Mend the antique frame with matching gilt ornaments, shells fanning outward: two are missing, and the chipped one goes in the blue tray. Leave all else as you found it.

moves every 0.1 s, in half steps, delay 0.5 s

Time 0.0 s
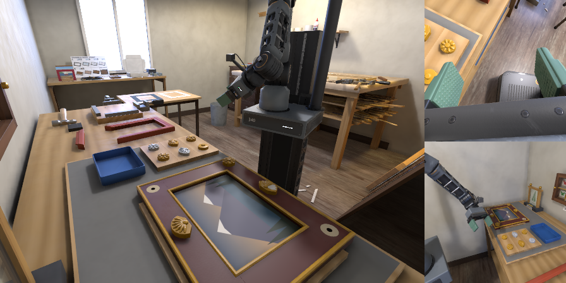C522 R510538460434558548540473587094e565448490

hold
B501500503
B502500511
B504500522
B506500534
B509500544
R501500497 B511501553
B512501561
B513501567
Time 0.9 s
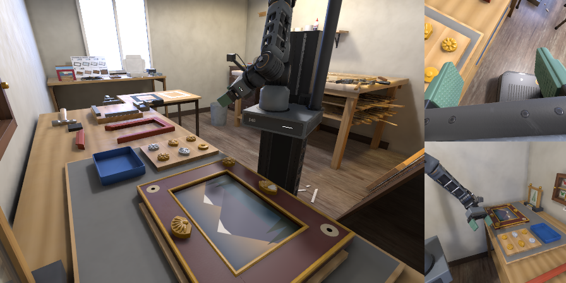C522 R512538456432558546537473589094e565448489

B515501572
B516501576
B516501579
B516501581
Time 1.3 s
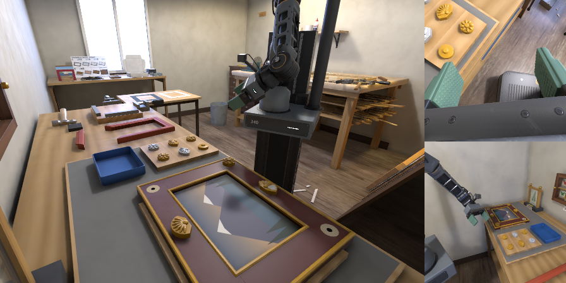C522 R521538443427558536524473593094e569448483

B516501581
B516501579
B515501574
B514501569
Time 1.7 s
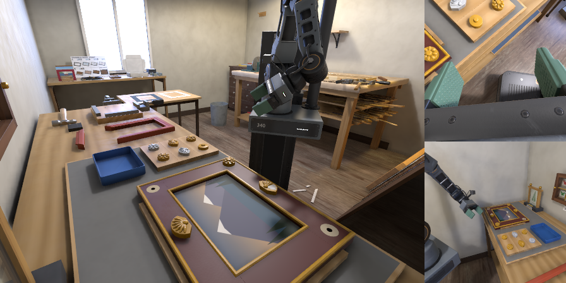C522 R538538425421558519503473596094e576448475

B512501563
B511501556
B509501546
B508501536
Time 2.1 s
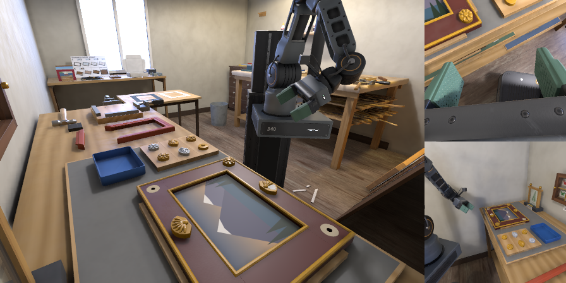C522 R562538411418558498478473594094e584448469

B505501526
R498500501 B503501516
hold
hold
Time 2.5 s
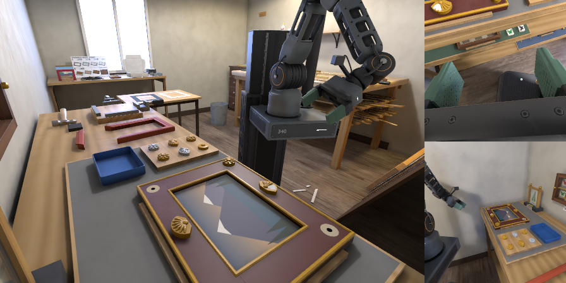C522 R576538405420558486465473590094e592448466

hold
hold
R485500487493498494477 B500500500
R470502472486498489500
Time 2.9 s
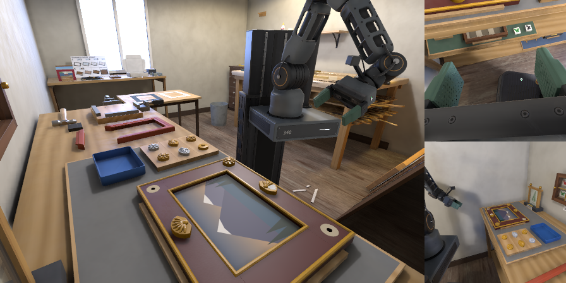C522 R582538404421558481460473587094e594448465

R447506455481498482500
R434510440481496476500
R424514433485496476500
R420518433491494480500
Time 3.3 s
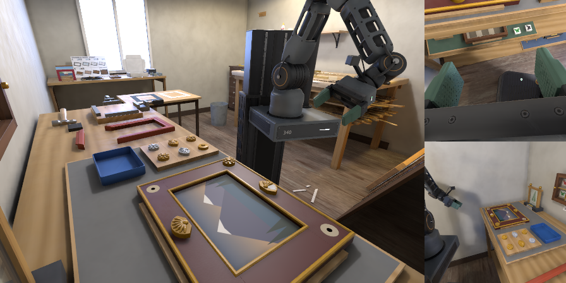C522 R581538403422559480459475588094e593448466

R420524433497494484500
R421528434502492486500
R423534434503492488500
R423540435503492488500
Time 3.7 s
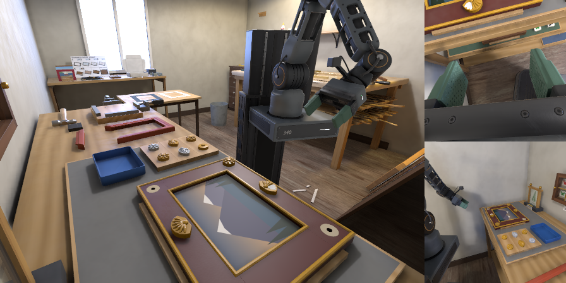C522 R567540392432567471455493589073e587447465

R427544438503492488500
R430544441504492489500
R444538453505494491500
R459530466504496494500
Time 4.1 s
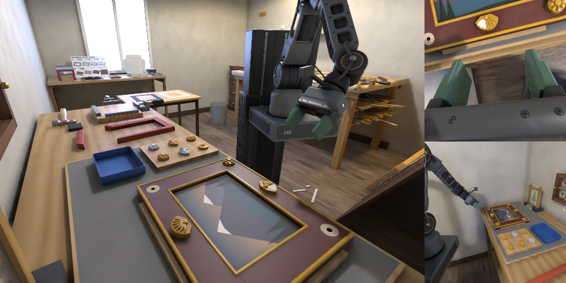C522 R550546378441574468450498587071e581451455

R479516481
R495504493499498498500
R500500500
hold
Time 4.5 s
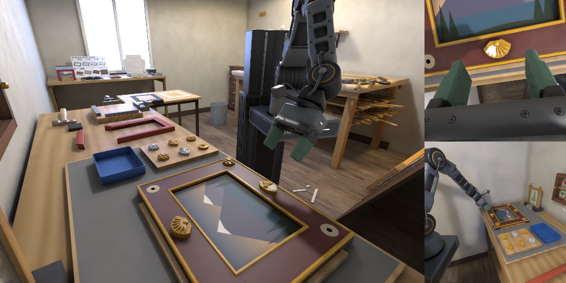C522 R536555366449580468446500584071e573458444

R497506499
R491524495
R483544492
R478556490
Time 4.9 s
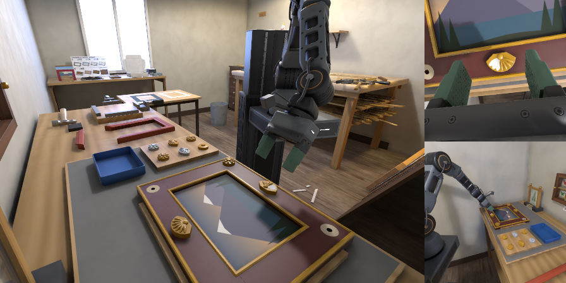C522 R533557364451581467445500583071e571460441

R481556491
R487546495
R495530498
R500514500
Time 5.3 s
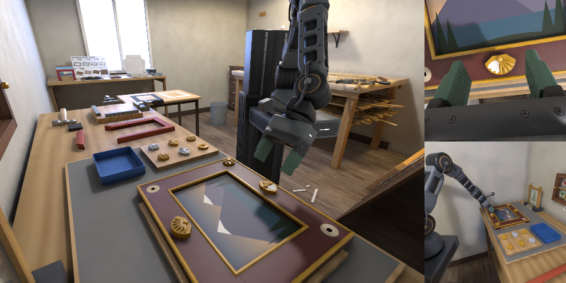C522 R530563362451581467445500583071e570463438

hold
hold
R500500500500500500460
R500500500500500500460
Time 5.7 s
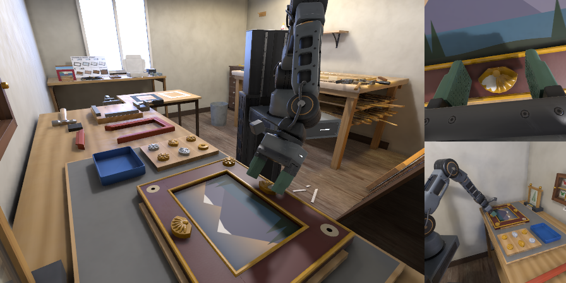C522 R528572361451581467445500583071e567469433

R500500500500500500460
R500500500500500500460
R500500500500500500460
R500500500500500500490
R500500500500500500490
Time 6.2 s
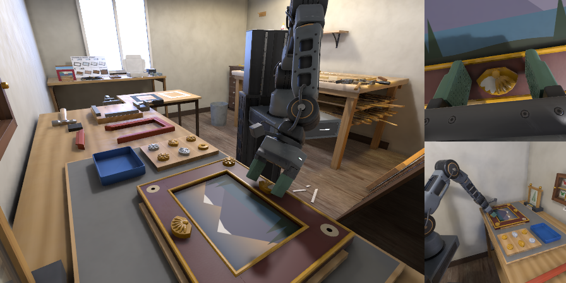C522 R528572361451581467445500583070e567469432

R500500500500500500490
hold
hold
hold
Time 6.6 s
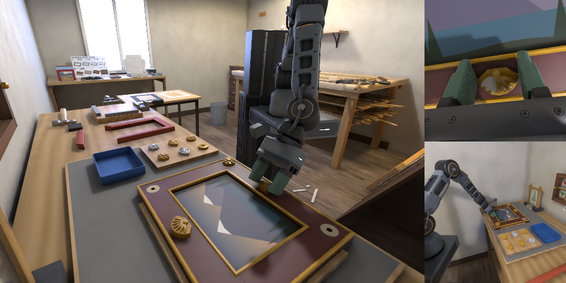C522 R528572361451581467445500583054e567469432

hold
R500484500
R498468501
R491454504
R475450509498504501500
R446456517498508501500
R419466529500510500500
R403478534502512499500
R402486535502512499500
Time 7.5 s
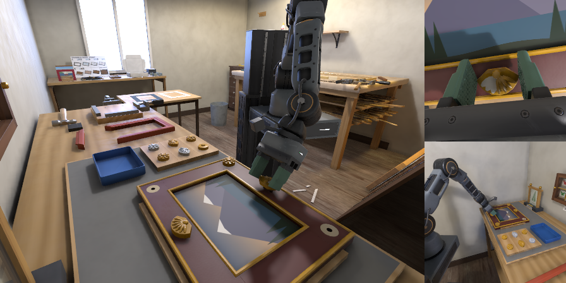C522 R527566362451581467445500583054e567466435

R402494535502512499500
R402498535502512499500
R402500535500512500500
R402500535501510502500
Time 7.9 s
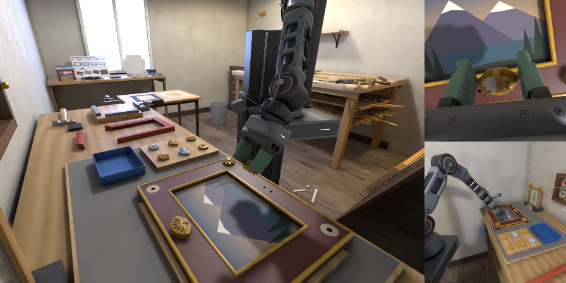C522 R510559368449581471452500588054e562463441

R402500535501510502500
R402500535500512500500
R402498535498512501500
R402498535499510503500
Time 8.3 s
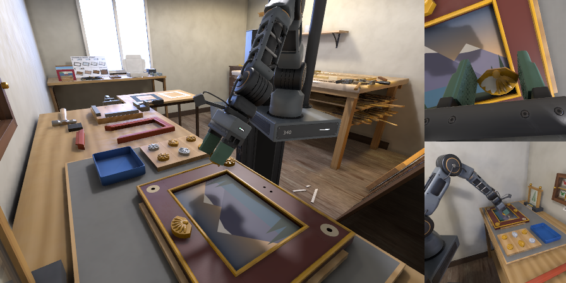C522 R491558375447581476458500591054e553464443

R400500536501510502500
R402500535500512500500
R402502535500512500500
R402504535501512502500
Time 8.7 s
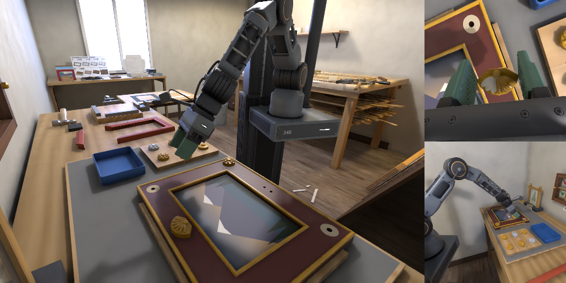C522 R467558384445581481467500594054e543469445

R403506534499510503500
R410508533499510503500
R424508527500508500500
R446506517500506500500
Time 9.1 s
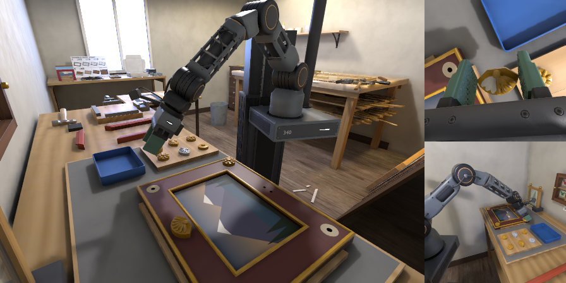C522 R449558391444581485474500597054e533476446

R474504509
R493500503
hold
hold
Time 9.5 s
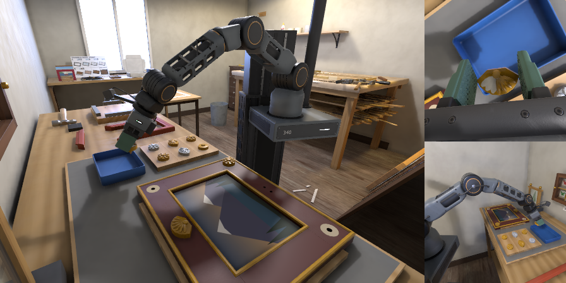C522 R430560398443581489481500598054e523488448

hold
hold
R486514502
R473530503
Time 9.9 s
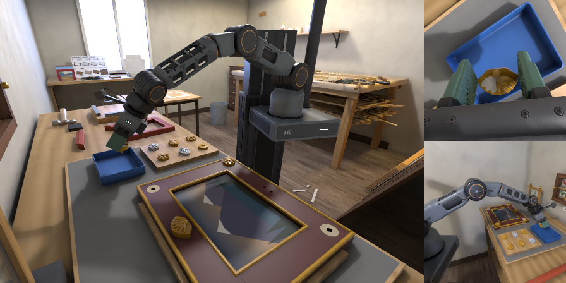C522 R426561399442581490482500598054e521490448

R471546504
R479548503
R490542502
R496530500
R500518500
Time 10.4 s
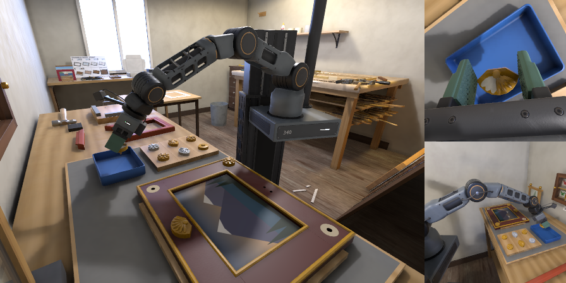C522 R424564400442581490482500598054e519495448

R502512499500500500511
hold
hold
R500500500
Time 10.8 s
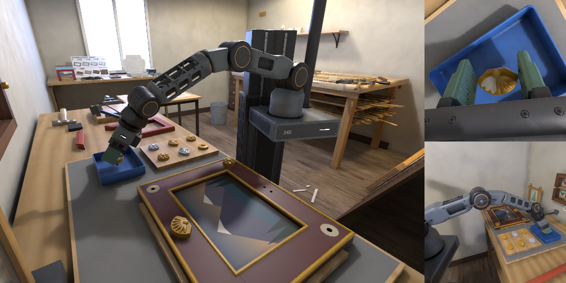C522 R420572400442581490482500598054e517503447

hold
hold
hold
hold
hold
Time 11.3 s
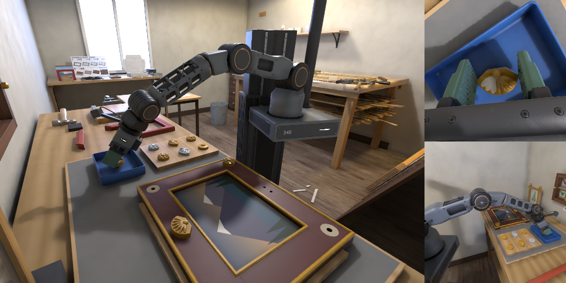C522 R421574400442581490482500598054e517504447

hold
R500478500
R503456501
R519440505499502503500
R541440508499506503489
R567454512500508500500
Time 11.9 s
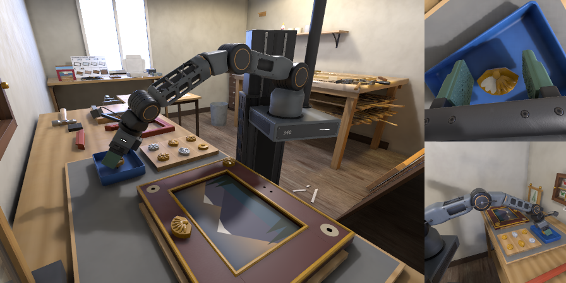C522 R421574400442581490482500598065e517504447

R587478518502508499500
R596496519502508499500
R598504520500508500500
R596510519499506498500
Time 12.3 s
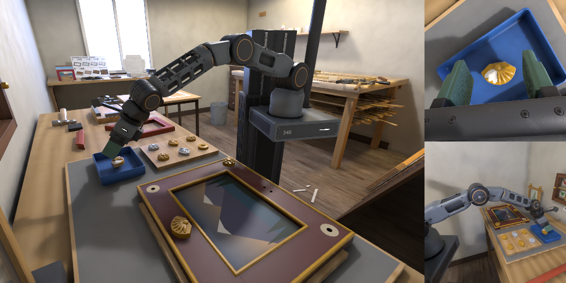C522 R425563401441580490484500599065e520492449

R591512519501506497500
R574512515
R553510511500504500500
R527508506
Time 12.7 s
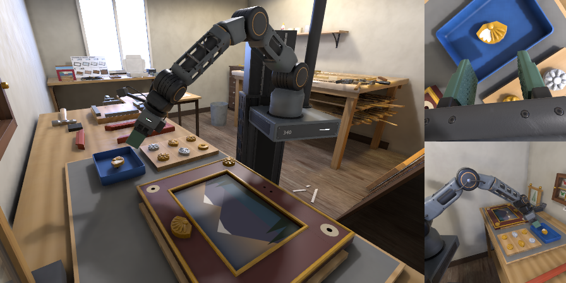C522 R444560404440580494490500599054e531475450

hold
hold
R500500500
R498502501
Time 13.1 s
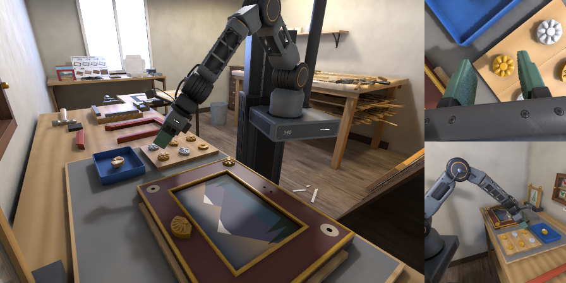C522 R461562408440580496493500600054e539467452

R486516502
R474532505
R472542506
R476540506
R486532504
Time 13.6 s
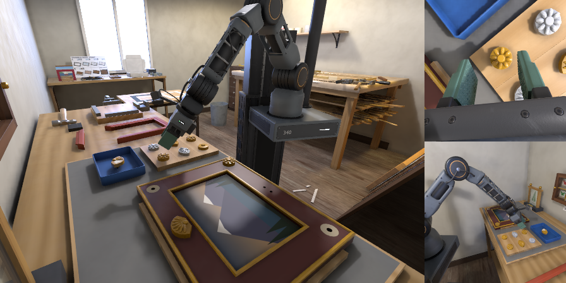C522 R461563408440580496493500600054e539467451

R496524500
hold
R502504499
R500500500
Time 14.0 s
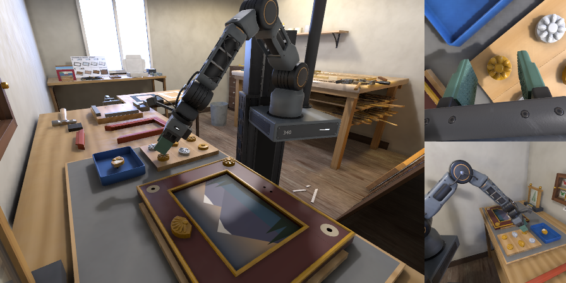C522 R456570409441580496493500600054e534473450

R500500500500500500460
R500500500500500500460
R500500500500500500460
hold
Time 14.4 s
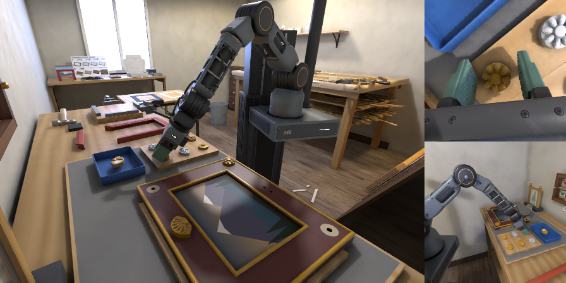C522 R455574409440580496493500600054e532475449

R500500500500500500460
R500498500500500500460
R500498500500500500490
R500500500500500500490
R500500500500500500490
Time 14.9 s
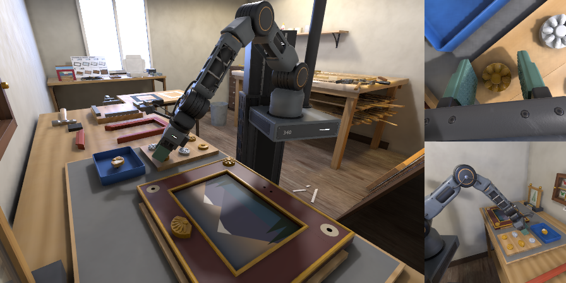C522 R455574409440580496493500600048e532475449

hold
hold
hold
hold
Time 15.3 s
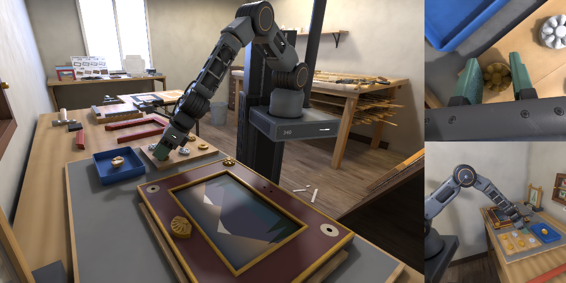C522 R455574409440580496493500600036e532475449

R500486500
R500470500
R503456497500502500500
R505448487500504500500
R510448458501506502500
R518456431501508502500
R523474413500510500500
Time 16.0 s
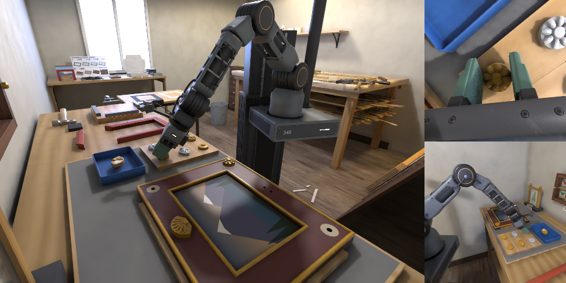C522 R455571409440580496493500600036e533473450

R525490408499510498500
R526500405500510500500
R526506405500510500500
R527508407500510500500
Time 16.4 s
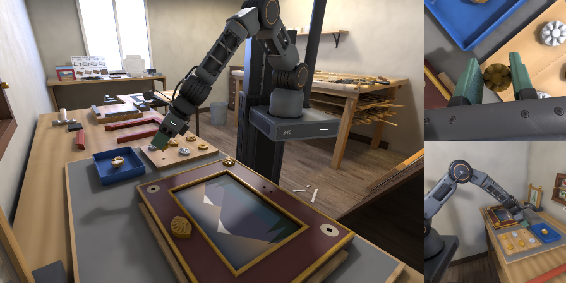C522 R458560398440580499498500600036e538471448

R525510413500510500500
R520510428500508500500
R514508448
R506502473
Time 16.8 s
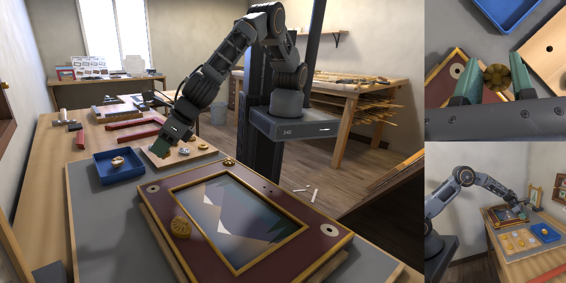C522 R462559381440580503505500600036e540480437

hold
R500500500
hold
R496500502
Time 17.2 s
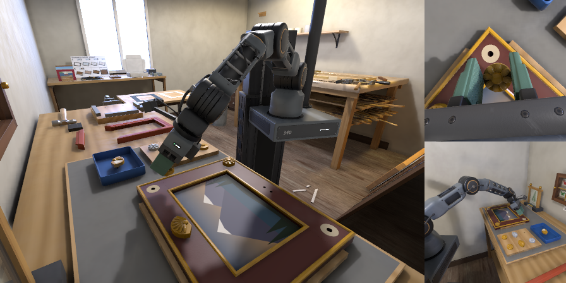C522 R467562365441580507511499599036e541493428

R476508504500502500500
R457518506
R453526508
R463528505
R480524504
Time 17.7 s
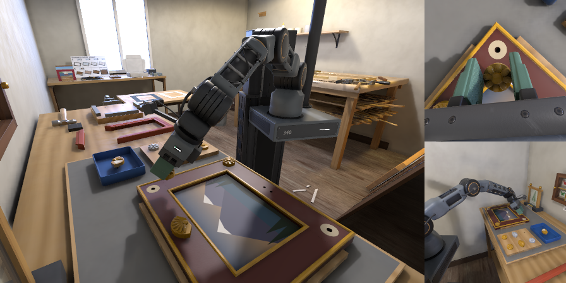C522 R466562364441580507511500599036e541494427

R494518501
R500514500
R502516499
R500518500
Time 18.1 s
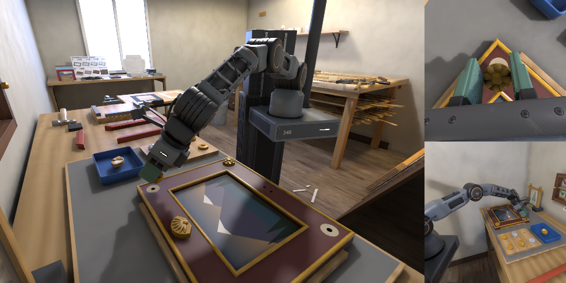C522 R457567366441580507512500599036e536503427

R500518500
hold
hold
hold
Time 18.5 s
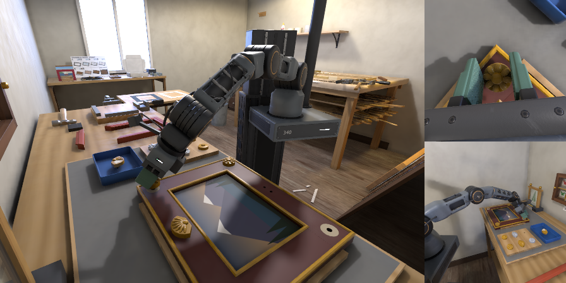C522 R457570365441580507512500599036e536506427

R500502500500500500510
R500502500500500500507
hold
hold
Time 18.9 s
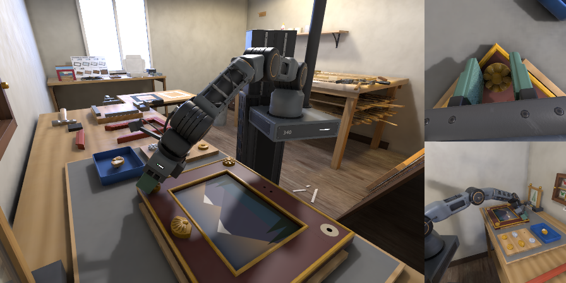C522 R457572365441580507512500599036e535507427

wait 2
R501486502
R499462503
R500448515497512497500
R504454538492536492500
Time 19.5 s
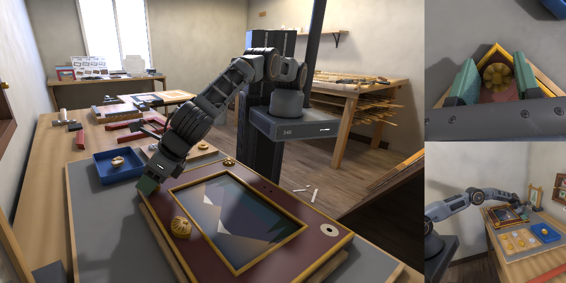C522 R457572365441580507512500599043e535507427

R505468557490554487528
R508480567491562484500
R508488568491564484500
R509492570490564487500
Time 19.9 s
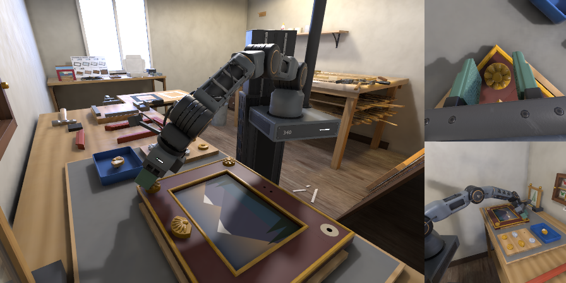C522 R457566367442581508515501599043e536503428

R509498570488564488500
R507498571486562489500
R508500568487562490500
R508500567485562491500
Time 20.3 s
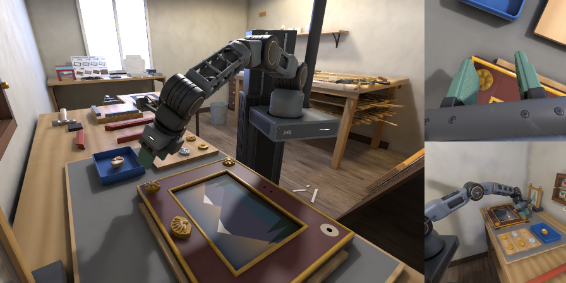C522 R459561380457587524555504583058e533498431

R509502564484562494500
R507500565484562494500
R507500565483562497500
R506502563484562498500
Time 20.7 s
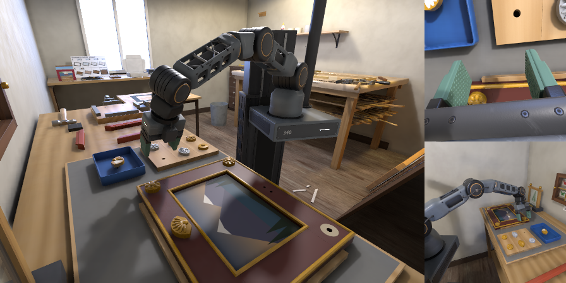C522 R461561395477593530587506549071e530491437

R506504563484562498500
R506506563485562500500
R504508564484562503500
R503508562485562505500
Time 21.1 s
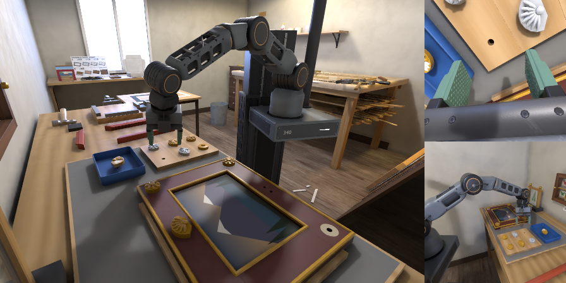C522 R463561409493597525600506504071e528483446

R503510562485562505500
R503514560487560506500
R503514551489552505500
R502510539491540504500
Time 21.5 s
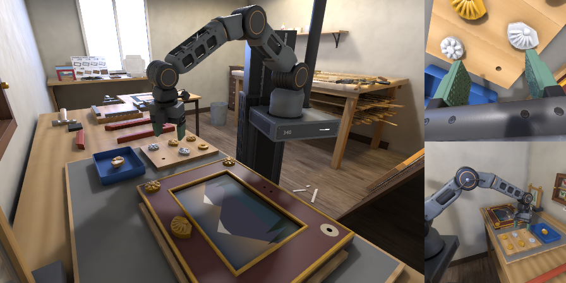C522 R464562422502599514591504458071e528475455

R500506524495526502500
R500502511
hold
hold
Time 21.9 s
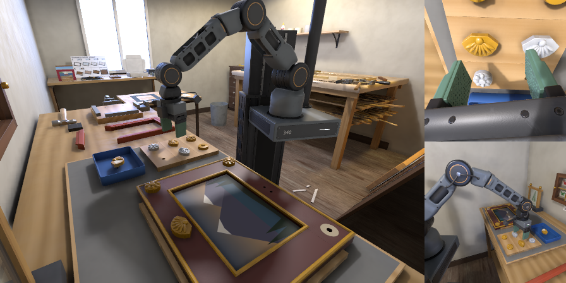C522 R465565436501600502561501421071e528469464

R493518499
R487538499
R487544501
R491538500
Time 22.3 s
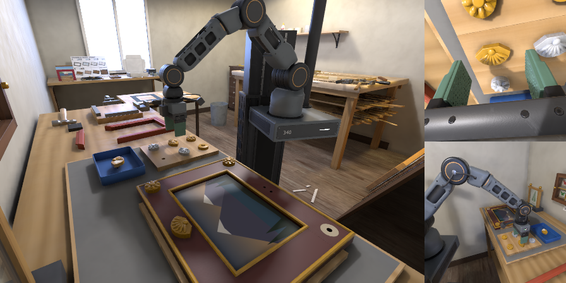C522 R465566438500600500555500416071e529468466

R496528500
R500522500
R500512500
hold
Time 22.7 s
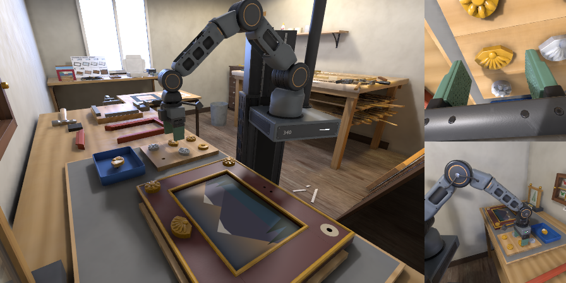C522 R463572438501600500555500417071e525472465

hold
R500500500501498502460
R500500500500498500460
R502500499500500500460
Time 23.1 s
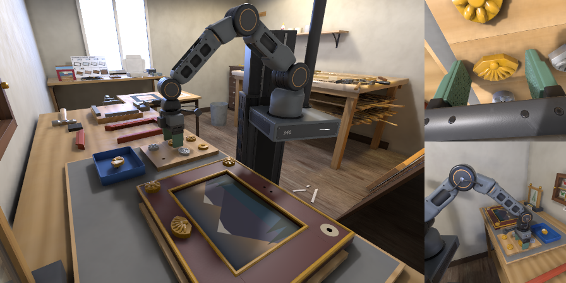C522 R462577438501600500555500417071e523474464

hold
R500498500500500500460
R500500500500500500460
R500500500500500500490
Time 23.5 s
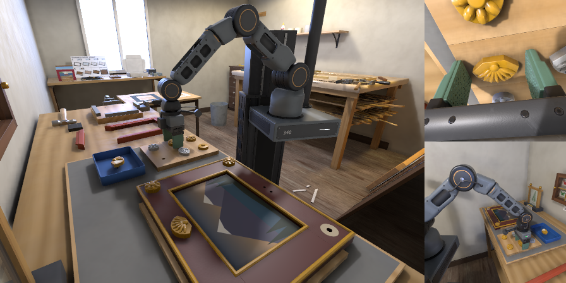C522 R462577438500600500556500417071e523474464

R500500500500500500490
R500500500500500500490
hold
hold
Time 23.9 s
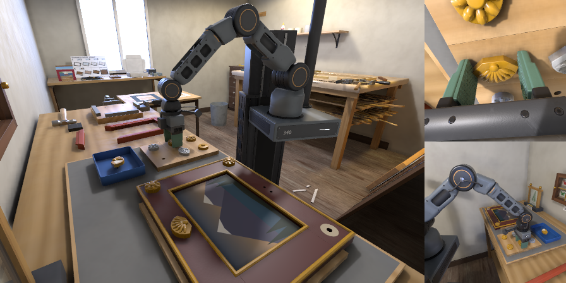C522 R462577438500600500556500417054e523474464

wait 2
R500484500
R500468500500498500500
R505454496498488501500
R512448488499474503500
R525450473499458503500
R539458459500444500500
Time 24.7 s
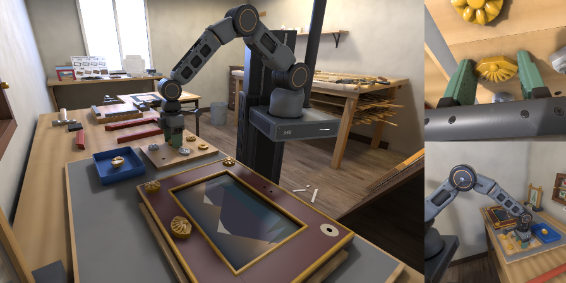C522 R462576438500600500556500417054e524474464

R547470453501436497500
R550480450502434499500
R552490449502436499500
R553494446501436497500
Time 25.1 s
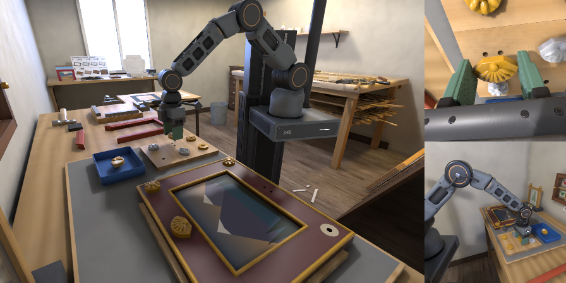C522 R464567436499600500566501425054e529468464

R553496446501434497500
R553498446499434498500
R553500446500436500500
R553500446498436501500
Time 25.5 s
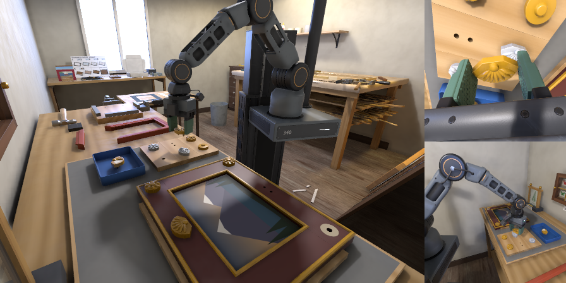C522 R475561424499600500595501469054e536464461

R555500445498436501500
R554500443500436500500
R552500444500436500500
R553500446499434498500
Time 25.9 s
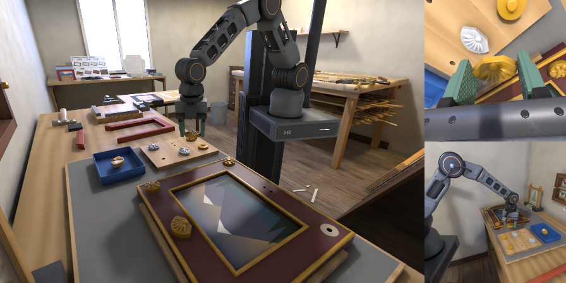C522 R485560414500600501599500512054e541463456

R553500446499434498500
R553500446500436500500
R553500446500436500500
R553500446499436498500
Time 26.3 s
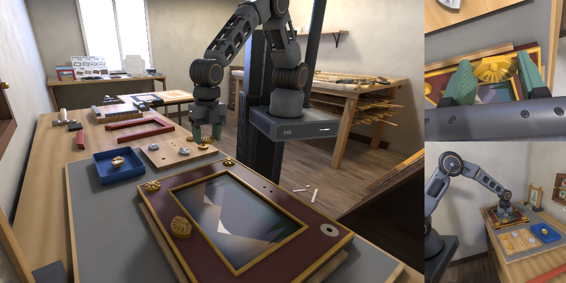C522 R497561402500600501583500556054e546462451

R553502446499436498500
R553504446499436498500
R553508446500434500500
R553510446500436500500
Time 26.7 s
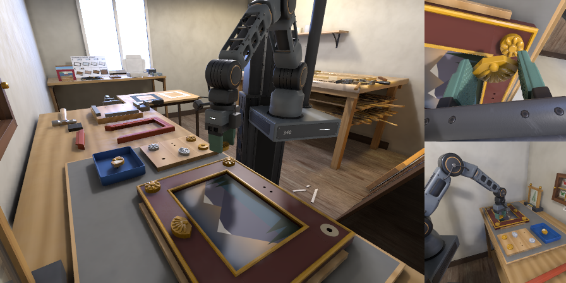C522 R508561390500600501547500588054e550464446

R554512448500436500500
R550512450497438499500
R539510459497450499500
R528508470498464501500
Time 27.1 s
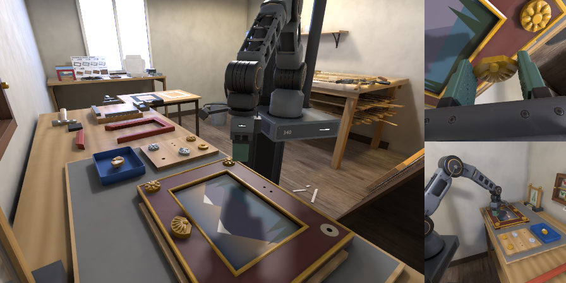C522 R519561378500600501500499600054e555466440

R515504485500482500500
hold
hold
hold
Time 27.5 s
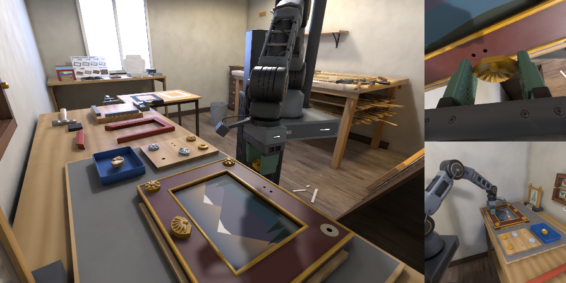C522 R530564367500600500455500589054e559471433

R497522499
R497542497
R497540497
R498522501
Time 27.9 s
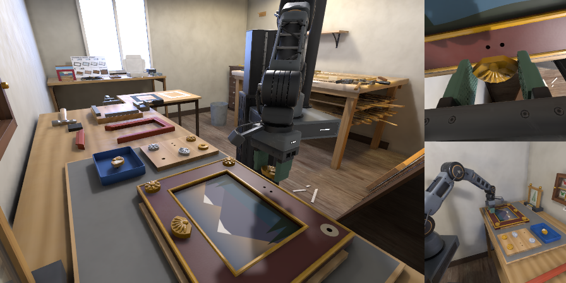C522 R532564364500600500445500584054e559472432

R501516502
R500518500
R500518500
R500516500
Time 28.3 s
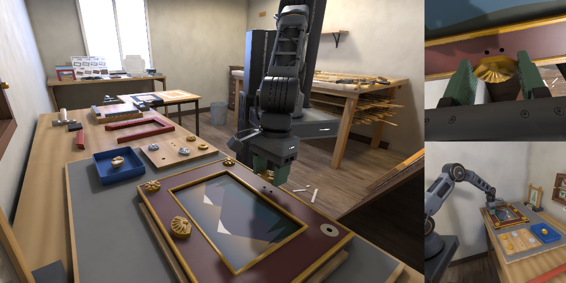C522 R532570364500600501445500584054e558475430

hold
R500504500
hold
hold
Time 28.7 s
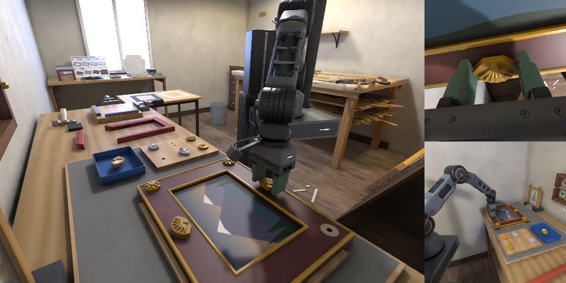C522 R532574364500600500445500584054e558477429

R500504500500500500510
hold
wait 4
R500486500
R500466500
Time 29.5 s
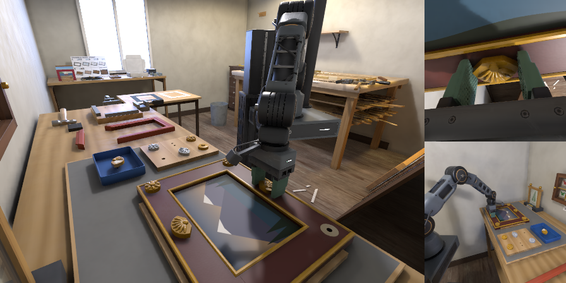C522 R532575364500600500445500584054e558477428

R493448510497498503500
R480440529495498509500
R466446552492498512490
R454464573491498515500
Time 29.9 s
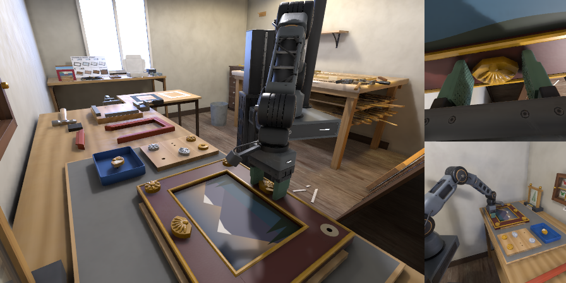C522 R532576364500600500445500584064e558477429

R445482583490498517500
R442492587490498517500
R443496589490498517500
R443498589491498519500
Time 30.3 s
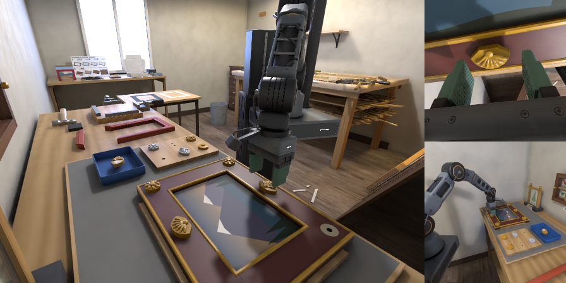C522 R529565368496600497444500583064e559467437

R442498587490498522500
R442498587488498523500
R442498587489496520500
R442498587489494520500
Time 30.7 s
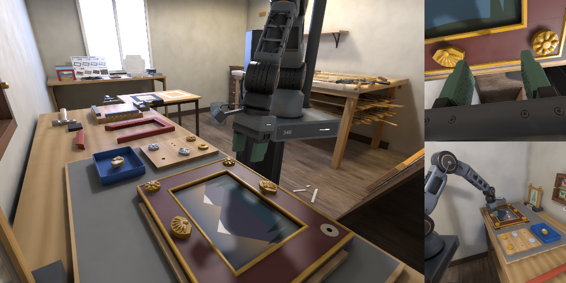C522 R518561386484598490443499582054e558458450

R442498587488492518500
R444498586489492516500
R448498580490492513500
R454500569493492510500
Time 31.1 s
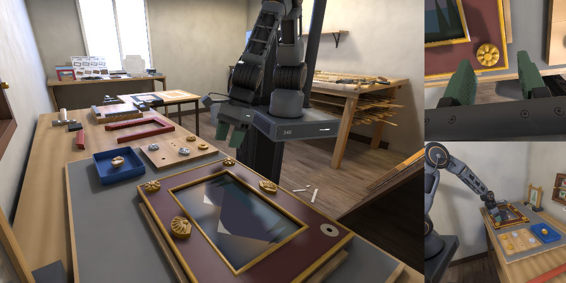C522 R506561405469593481442497581054e557452461

R460500559493492505500
R459502562495490502500
R454506573494486501500
R455510572494484501500
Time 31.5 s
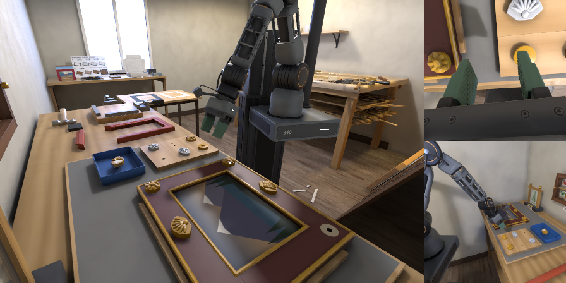C522 R494561424459587472438496578054e555450470

R464510557496486500500
R479506536
R491502515500498500500
hold
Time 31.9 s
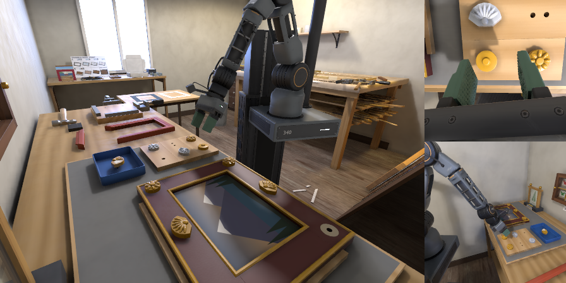C522 R485561438458584464432498574054e550451476

R500500500
hold
R496510495
R486526489
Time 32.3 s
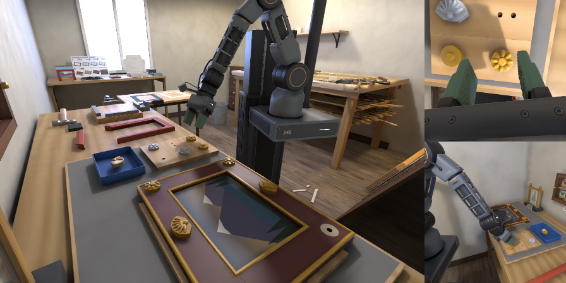C522 R479563448462582458427500568054e545452480

R481538487
R484540488
R492534492
R497526497
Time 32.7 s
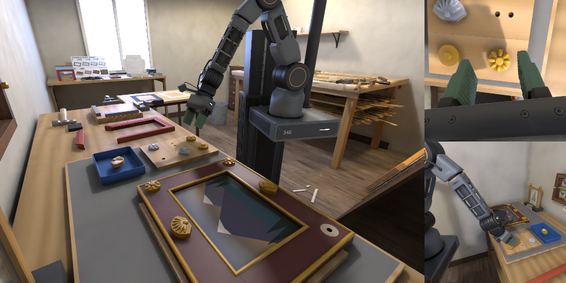C522 R479564448461582459427500568054e544453480

R497518499
R500508500
hold
hold
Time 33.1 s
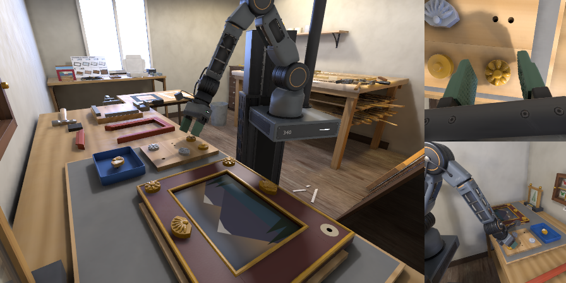C522 R475572446462583459427500568054e537458477

R500500500500500500460
R500500500500500500460
R500500500500500500460
hold
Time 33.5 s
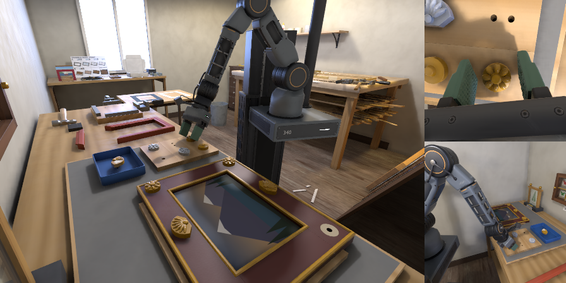C522 R475574446462583459427500568054e535459477

R500500500500500500460
R500500500500500500463
hold
hold
hold
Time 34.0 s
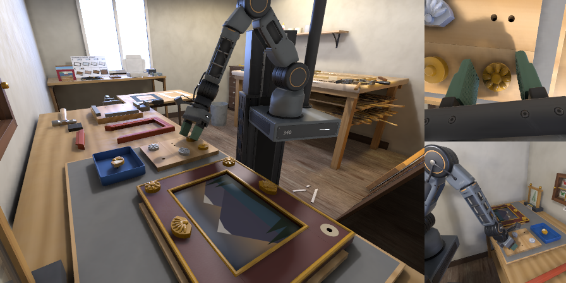C522 R475574446461582459427500568041e535459477

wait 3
R500486500
R501468497
R507452490499500503500
R516444477500498504500
R534450452500494504500
R552462429499492503500
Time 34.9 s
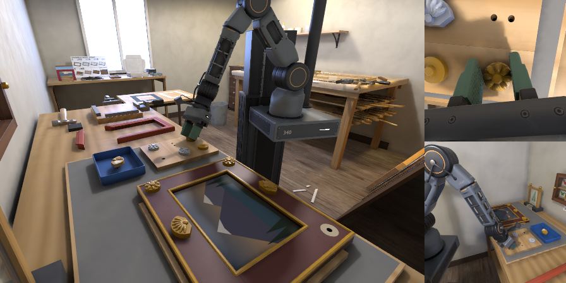C522 R475574446462583459427500568036e536458477

R562478418498490501500
R565488414499488498500
R565496414499488498500
R565500414499488498500
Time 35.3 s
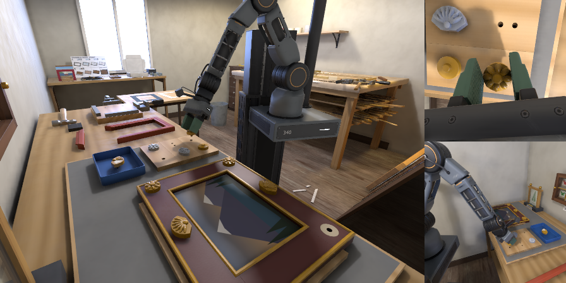C522 R478563442460582458426498567036e545453477

R565500414499488498500
R565500414501488497500
R565500414502490499500
R564500413500490500500
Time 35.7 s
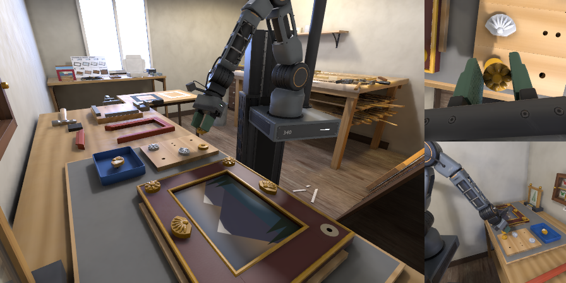C522 R492559422464581455421499561036e553450471

R567502414499490498500
R565502414499490498500
R565502414500490500500
R567500414500488500500
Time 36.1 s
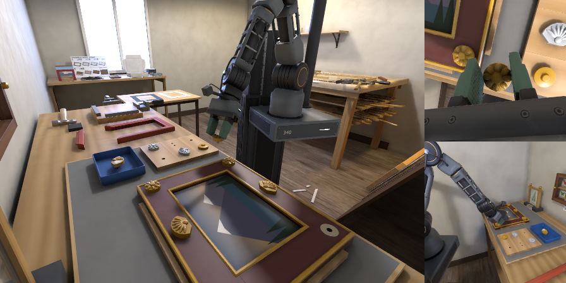C522 R506559403468582452416499554036e558451464

R565500414500488500500
R565500414499490498500
R565500414499490498500
R565500414500488500500
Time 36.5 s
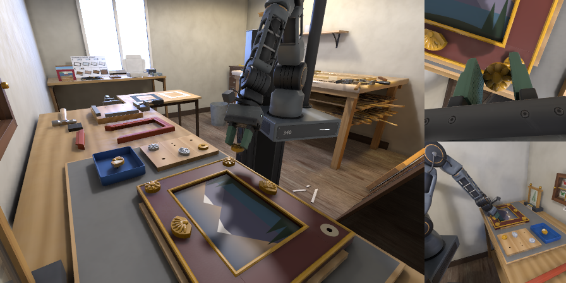C522 R518559387472582451413500549036e562453456

R565502414500488500500
R565504414500488500500
R563508415500488500500
R560510419499490498500
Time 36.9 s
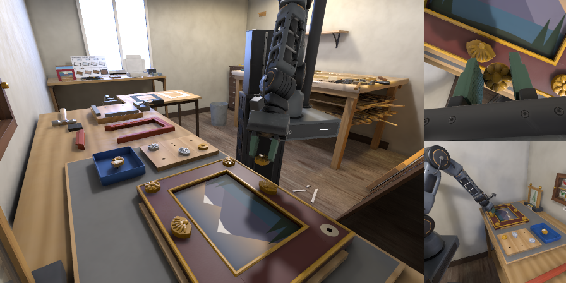C522 R534559366476582448409499541036e566457447

R550508434499492498500
R536506453499494498500
R518502477
R506502493500498500500
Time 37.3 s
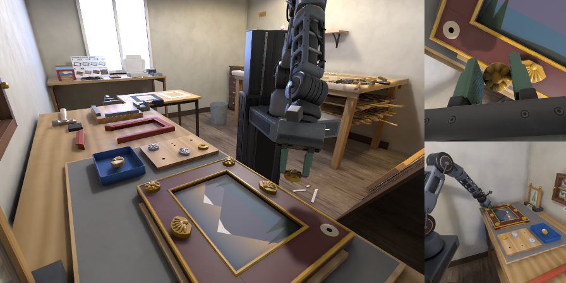C522 R546560349480583447406499534036e570464437

hold
R498500501
hold
R497500497
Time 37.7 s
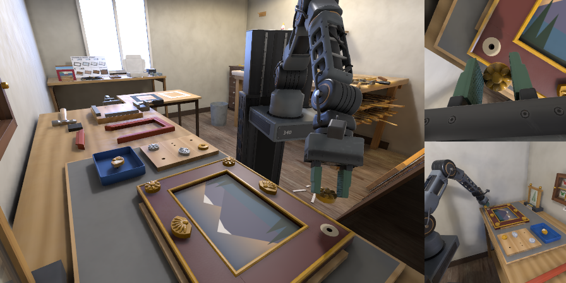C522 R555562337484583446404500529036e573470431

R493510479
R488520459
R487526456
R490528467
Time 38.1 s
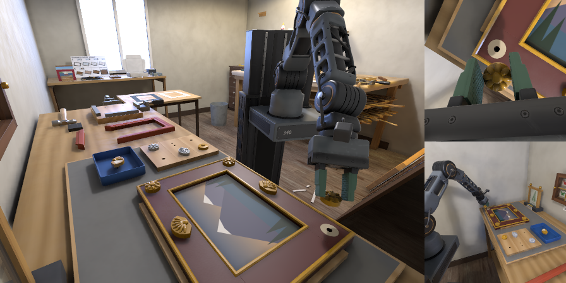C522 R555562336484583446404500528036e573470430

R495522483
R498518495
R500514500
R501516502
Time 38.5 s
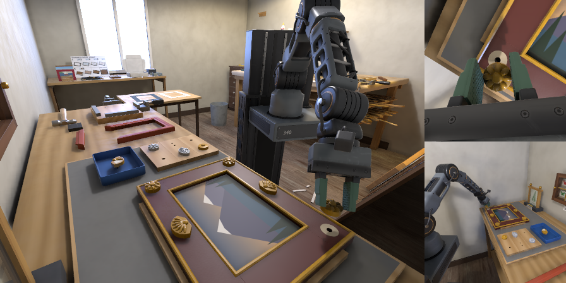C522 R553566329484583447404500528036e572476426

R500516500
R500516500
R500508500
R500504500
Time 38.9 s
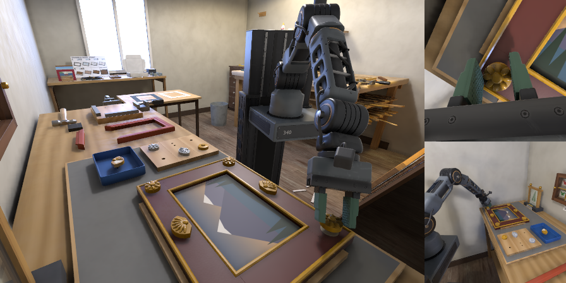C522 R552570327484583446404500528036e571480423

hold
hold
R500504500500500500510
R500504500500500500507
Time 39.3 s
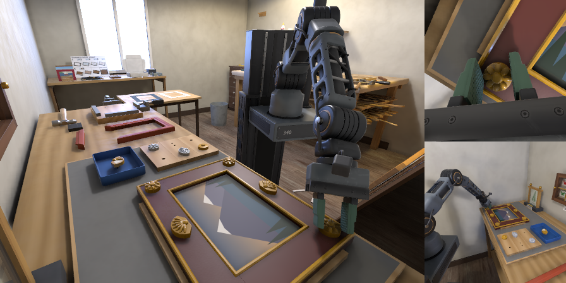C522 R552572327484583446404500528036e571481422

hold
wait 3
R500484500
R500458500
R501430513
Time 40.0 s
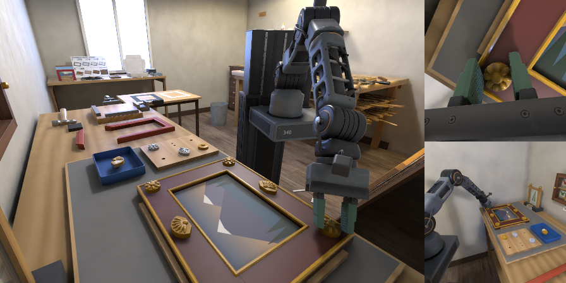C522 R552573328484583446404500528043e571482422

R503416531
R506416548500500500540
R509426564500500500540
R509440564500500500540
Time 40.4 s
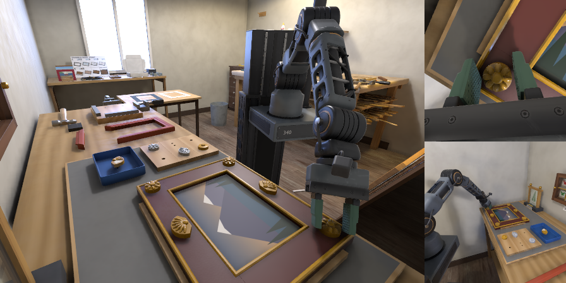C522 R552571327484583446404500528043e571480423

R506456554500500500540
R504474533502500499538
R502490514
hold
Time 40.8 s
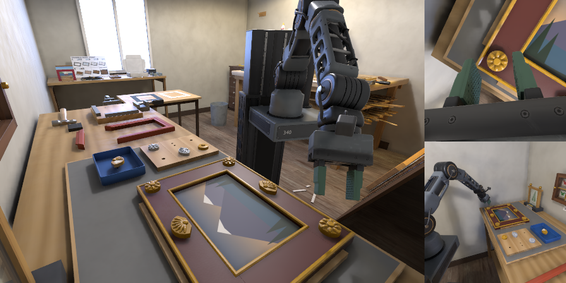C522 R553554335484582446404500528044e573465435

hold
hold
hold
hold
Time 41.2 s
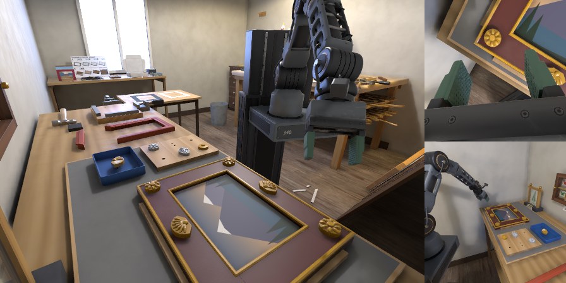C522 R555545345484583446404500528079e574459443

hold
hold
hold
hold
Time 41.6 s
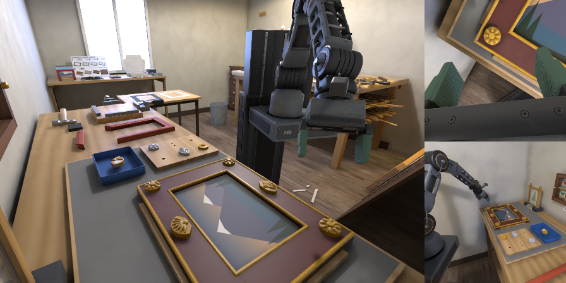C522 R555545345484583446404500528094e574459442

hold
hold
hold
hold
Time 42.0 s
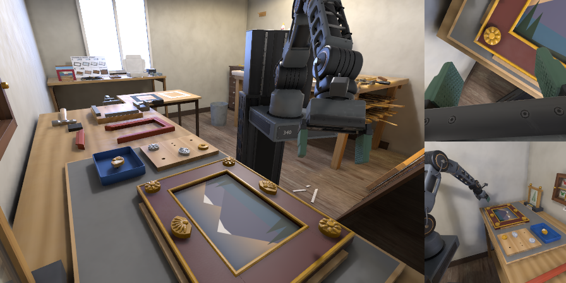C522 R555545345484583446404500528094e574459442

hold
hold
hold
hold
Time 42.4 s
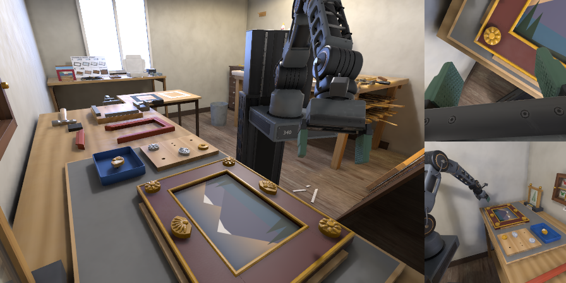C522 R555545345484583446404500528094e574459442

done
